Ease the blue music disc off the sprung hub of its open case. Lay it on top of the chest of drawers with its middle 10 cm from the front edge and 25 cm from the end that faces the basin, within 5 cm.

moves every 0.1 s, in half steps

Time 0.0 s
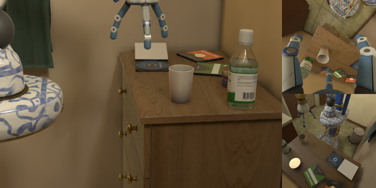C519 R499565546499600500483500599142t500418647i571541647m429541647e423475541

hold
R501502515503498499500t500506500i495497500m505497500
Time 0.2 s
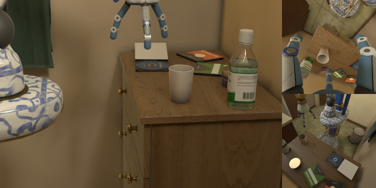C519 R499565547499600500483500599142t500418647i571541647m429541647e423475541

R501508539506496496500t500512500i490494500m510494500
R502516568507494492500t500505501i495497502m505497502
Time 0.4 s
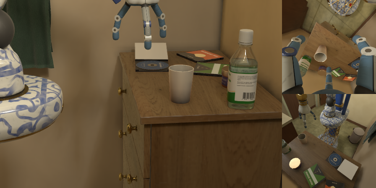C519 R500566552501600502482498598131t500427647i564537647m436537647e423475541

R503522590510494491500t500513503i483490504m517490504
R505524603512492489500t500500499i499499499m501499499
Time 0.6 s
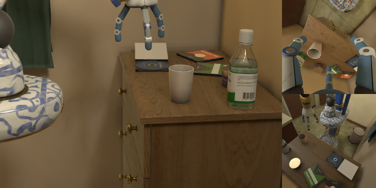C519 R500568562504600506479495598120t500431649i558533650m442533650e423475542

R506526606515492488500i501501498m499501498
R503526607515490488500t500497498i505503497m495503497
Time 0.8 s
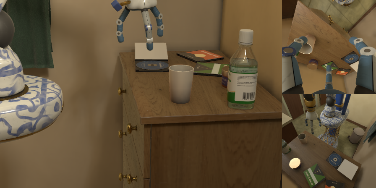C519 R501571573508599511476492597125t500429647i560535648m440535648e424476544

R504526605515490488500t500506501i493496501m507496501
R505528608513492487500t500519502i476486501m524486501
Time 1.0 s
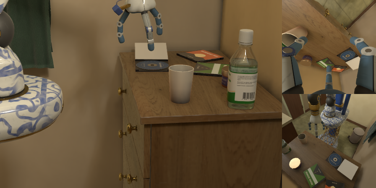C519 R502574585512598515472489595117t500432648i557533648m443533648e426476546

R506528606513492487500t500504500i497498500m503498500
R506528606515490488500t500494499i508505498m492505498
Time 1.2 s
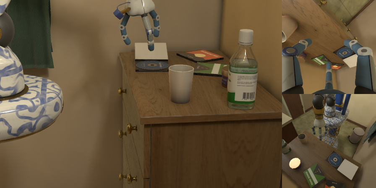C519 R502577596516597520468486594100t500439648i549528649m451528649e428477548

R506530606515490488500t500489498
R506532604515492488500
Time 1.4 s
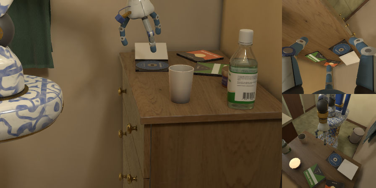C519 R503580607518595525465483592121t500431647i559534647m441534647e432479551

R506532604515492488500
R508534604515492488500
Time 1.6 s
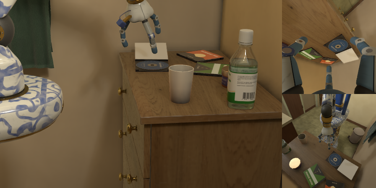C519 R504584618521593530462480590124t500430646i560535647m440535647e435481555

R508536604515490488500
R509540596513490487500
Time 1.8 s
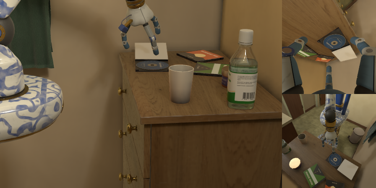C519 R505588629524591535457478588124t500430646i560535647m440535647e439484560

R510540588512492489500
R510536569511494491500
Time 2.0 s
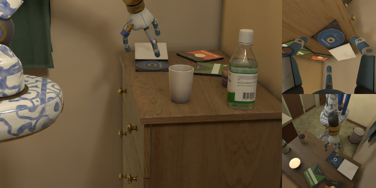C519 R506592638526589539454476586124t500430646i560535647m440535647e443487564

R510532550509496493500
R508526532506496494500
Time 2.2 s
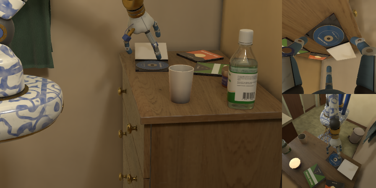C519 R507595642527587541453475584124t500430646i560535647m440535647e446490568

R505520521504498495500
R505512510
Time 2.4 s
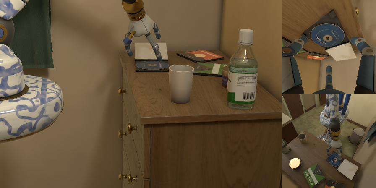C519 R507597644528586542452475584124t500430646i560535647m440535647e447492569

R503506503503500499500
hold
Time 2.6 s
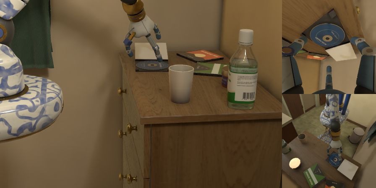C519 R508598645528586543451474584124t500430646i560535647m440535647e448492570

hold
hold
R508502507
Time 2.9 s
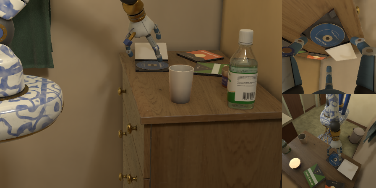C519 R508598645528586543451474583124t500430646i560535647m440535647e448492569

R518508517
R523518520499500502500
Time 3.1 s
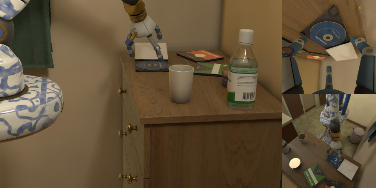C519 R509598646529586543451474583124t500430646i560535647m440535647e449494571

R521524520
R514524513502502501500
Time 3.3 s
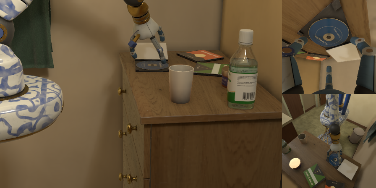C519 R512601648528586543452474584124t500430646i560535647m440535647e452497573

R506522506
R502518501
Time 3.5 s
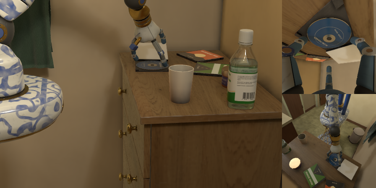C519 R513603649528586543453473584124t500430646i560535647m440535647e453499574

R500514500500500500500
R500514500
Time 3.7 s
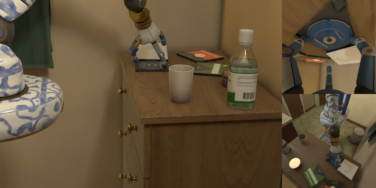C519 R513605649528586543453473584124t500430646i560535647m440535647e453499574

R500512500
hold
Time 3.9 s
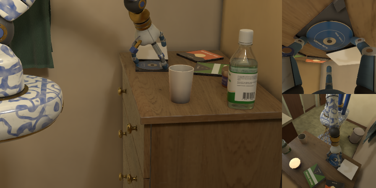C519 R513605649528586543453473584124t500430646i560535647m440535647e454500575

R500508500
R500508500t500508500i496497500m504497500
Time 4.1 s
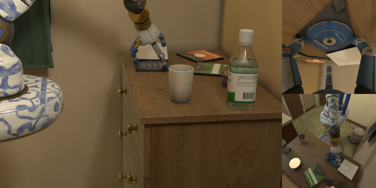C519 R513606649529586543452474584124t500431646i560535647m440535647e453500575

Rt500513500i491494500m509494500
Rt500513500i490493500m510494500
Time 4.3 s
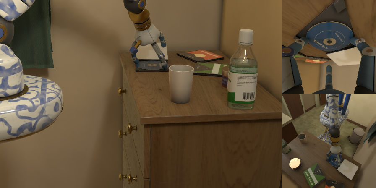C519 R513606649528586543452474584120t500433646i559536646m441534647e453500575

Ri490492501m510494500
Rt500495501i500498501m510494500
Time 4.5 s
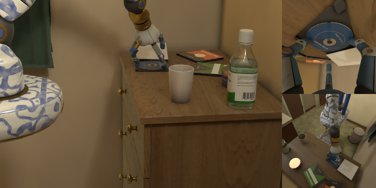C519 R513606649528586543452474584109t500438646i556535646m449529647e453500575

Rm510494500
Rm510494500
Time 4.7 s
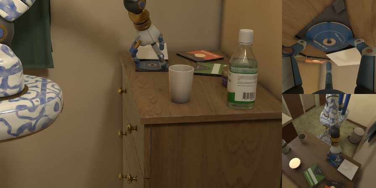C519 R512606649528586543452474584104t500437647i556534647m455525647e453500575

Rm511494500
Rt500502500i498498500m501500500
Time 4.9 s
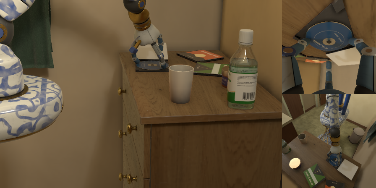C519 R512606649528586543452474584100t500436647i556533647m461522647e453500575

Rt500507500i492495501m504498499
Rt500511500i486491501m508496498
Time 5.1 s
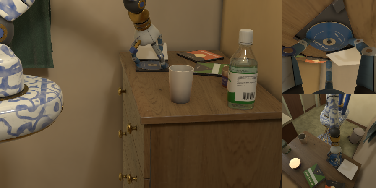C519 R512606649528586543452474584098t500438647i556534647m462522647e453500575

Rt500512500i484489501m511494498
hold
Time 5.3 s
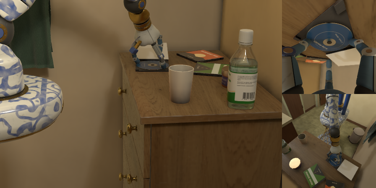C519 R513606649528586543452474584092t500439647i554535647m469518645e453500575

hold
hold
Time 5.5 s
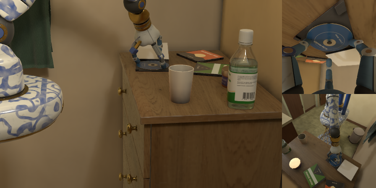C519 R513606649529586542452474584089t500440647i554536647m473516645e453500575

hold
R501510498505500504500
R501512498509500503500
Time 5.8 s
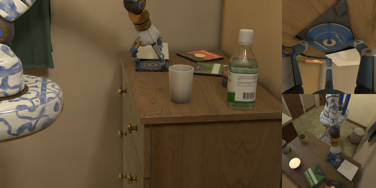C519 R513606649529586543452474584089t500440646i554536647m473516645e454500575

R499512496520500496500
R496510494529500489500
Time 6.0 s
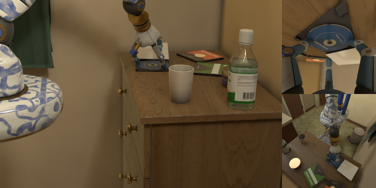C519 R513606649531583547452471583089t500441646i554537647m473516645e455499573

R496508494527500488500
R497506497522500493500
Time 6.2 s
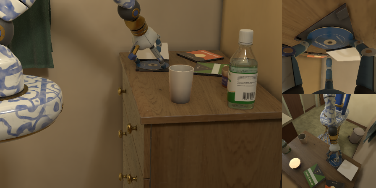C519 R512605648536576554450468580088t500441646i554537647m473516645e456499569

R497502501511500499500
R499498504499498504500
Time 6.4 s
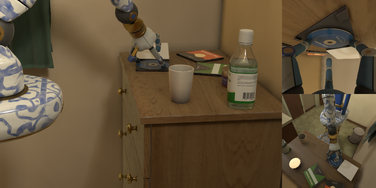C519 R512605648538573556449466579088t500441646i553538647m473516645e457499567

R500492506489498507500
R502482507482500509500
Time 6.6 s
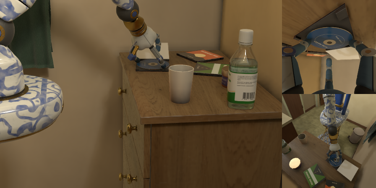C519 R512605648536576554449468580088t500440647i552537647m473516645e455498568

R497470501482502509500
R494468494487502506500
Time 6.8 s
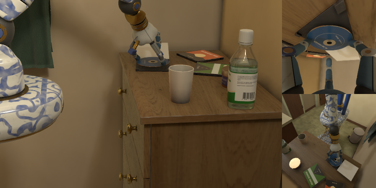C519 R512602648534581548451472582088t500440647i552537647m473516645e451496572

R494476492492500504500
hold
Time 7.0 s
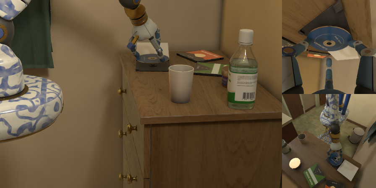C519 R511599647532583545451474583087t500440647i551536647m473516645e449495572

hold
hold
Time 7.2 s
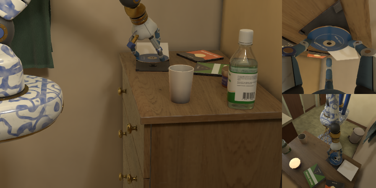C519 R511599647532583545451474583087t500440647i551536647m473516645e449495572

R501496484500506500500
R506492464500512500500
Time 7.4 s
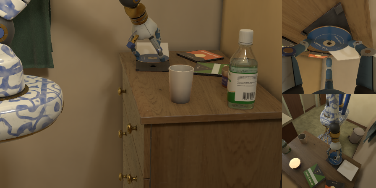C519 R511599646533583545452474584087t500440647i551536647m473516645e448494572

R508488441499518502500
R510488421499522502500
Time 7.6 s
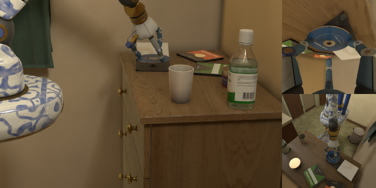C519 R512597638536583542460474588087t500440647i551536647m473516645e447492570

R512492409497526501500
R513496401497530503500
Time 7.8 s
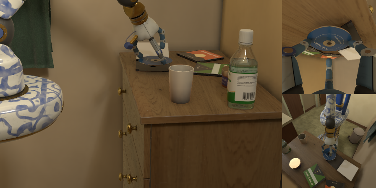C519 R514597628540584537469474591087t500440647i551536647m473516645e444489567

R514500399497530503500
R514504399497530503500
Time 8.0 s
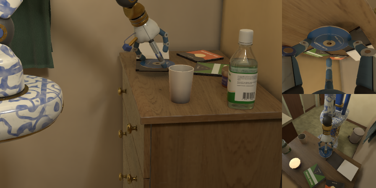C519 R515597617542585532479474594087t500440647i551536647m473516645e442486564

R514510397497530503500
R513516401497530503500
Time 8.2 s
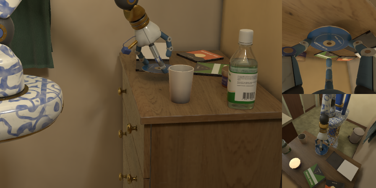C519 R517598606545585527490475596087t500440647i551536647m473516645e440485562

R512522415497526503500
R509526431497522501500
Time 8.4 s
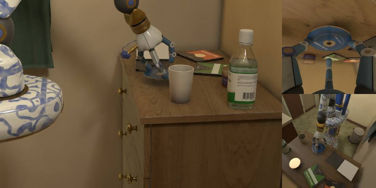C519 R518600598546586522499476597087t500440647i551536647m473516645e440485561

R508526452497518501500
R505524468497512501500
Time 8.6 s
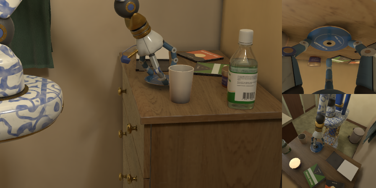C519 R518603593547586519505476597087t500440647i551536647m473516645e441485561

R501520484499508502500
R501518490500506500500
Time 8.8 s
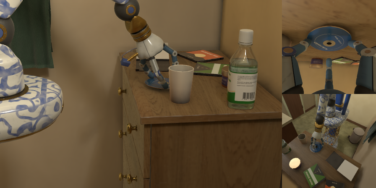C519 R519605591547586518507476597087t500440647i551536647m473516645e442486562

R501514496498504499500
R500508500498504499500
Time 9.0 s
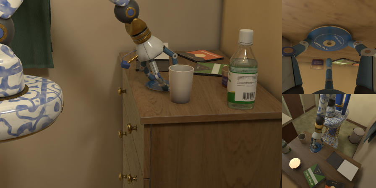C519 R519607591548586516508477597087t500440647i551536647m473516645e443487563

hold
hold
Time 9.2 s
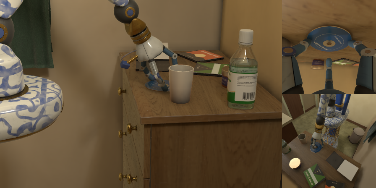C519 R519607591548586516509477597087t500440647i551536647m473516645e442487564

R500502500
hold
Rt500509501i488489501m499500500
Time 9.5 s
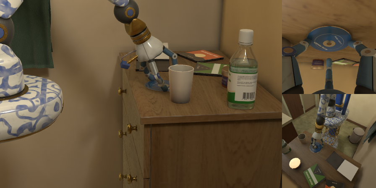C519 R519607591548586516509477597087t500440647i550536647m473516645e443487564

R498500499t500505501i494489501m492504502
R496500499500500500500t500495501i503495501m478513504
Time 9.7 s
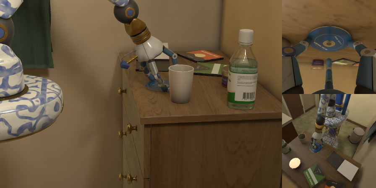C519 R518607591548586516509477597090t500439647i550536647m469518646e442487564

R494498498t500491500i510498500m469518502
R494496498t500491499i510502499m474515499
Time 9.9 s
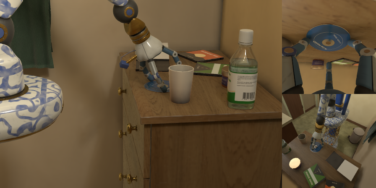C519 R518606591548586516509477597109t500434647i553535648m449529649e442487564

R496490501t500492499i511502499m485509498
R496480501t500497499i511501498
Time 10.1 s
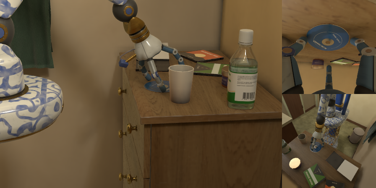C519 R517605591548586516509477597124t500429647i560536647m441534647e441486564

R496464501i504499499
R489452501t500501500i500499500
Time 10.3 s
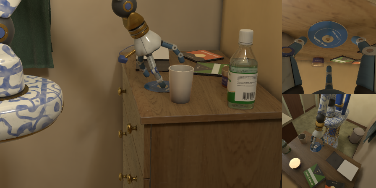C519 R517602591548586516509477597126t500429646i563536646m440535647e439485563

R475436506i498499500
R458424511t500499500i500501500m498501500e419468491
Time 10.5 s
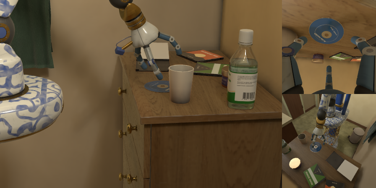C519 R514594592548586516509477597125t500430646i562535646m440535647e433482562

R442428514t500493500i505503500m493504500e411470488
R433444517t500489500i509506500m489506500e419474483
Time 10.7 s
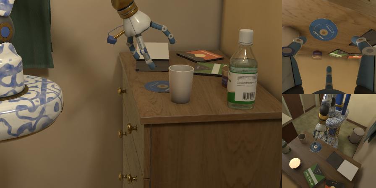C519 R507586593548586516509477597134t500425646i565537646m435538647e423478560

R440462513e440482479
R454476512501500503500t500495500m496502500e458488479
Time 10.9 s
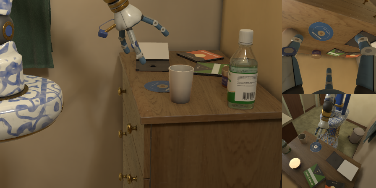C519 R501583595548586516509477597142t500419646i570541646m429541647e416476558

R477490507
R493498502
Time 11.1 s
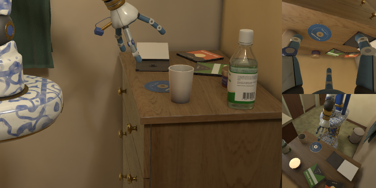C519 R499582595547586517509476597142t500418646i571541646m429541647e414475556

hold
hold
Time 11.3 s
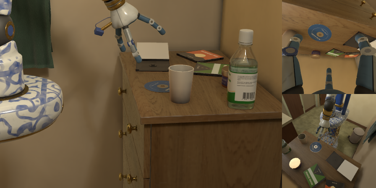C519 R499582595547587517509476597142t500418646i571541646m429541647e414475556

hold
hold
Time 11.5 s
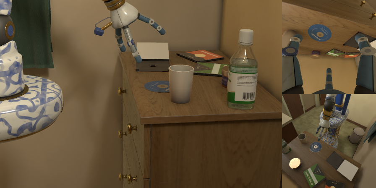C519 R499582595547587517509476597142t500418646i571541646m429541647e414475556

hold
hold
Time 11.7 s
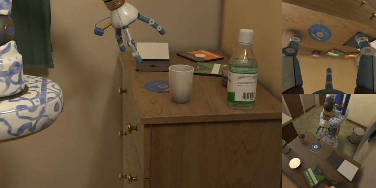C519 R499582595547587517509476597142t500418646i571541646m429541647e414475556

hold
hold
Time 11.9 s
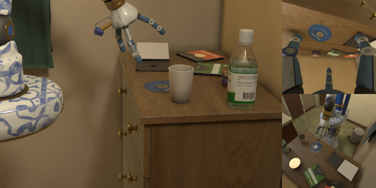C519 R499582595547587517509476597142t500418646i571541646m429541647e414475556

done
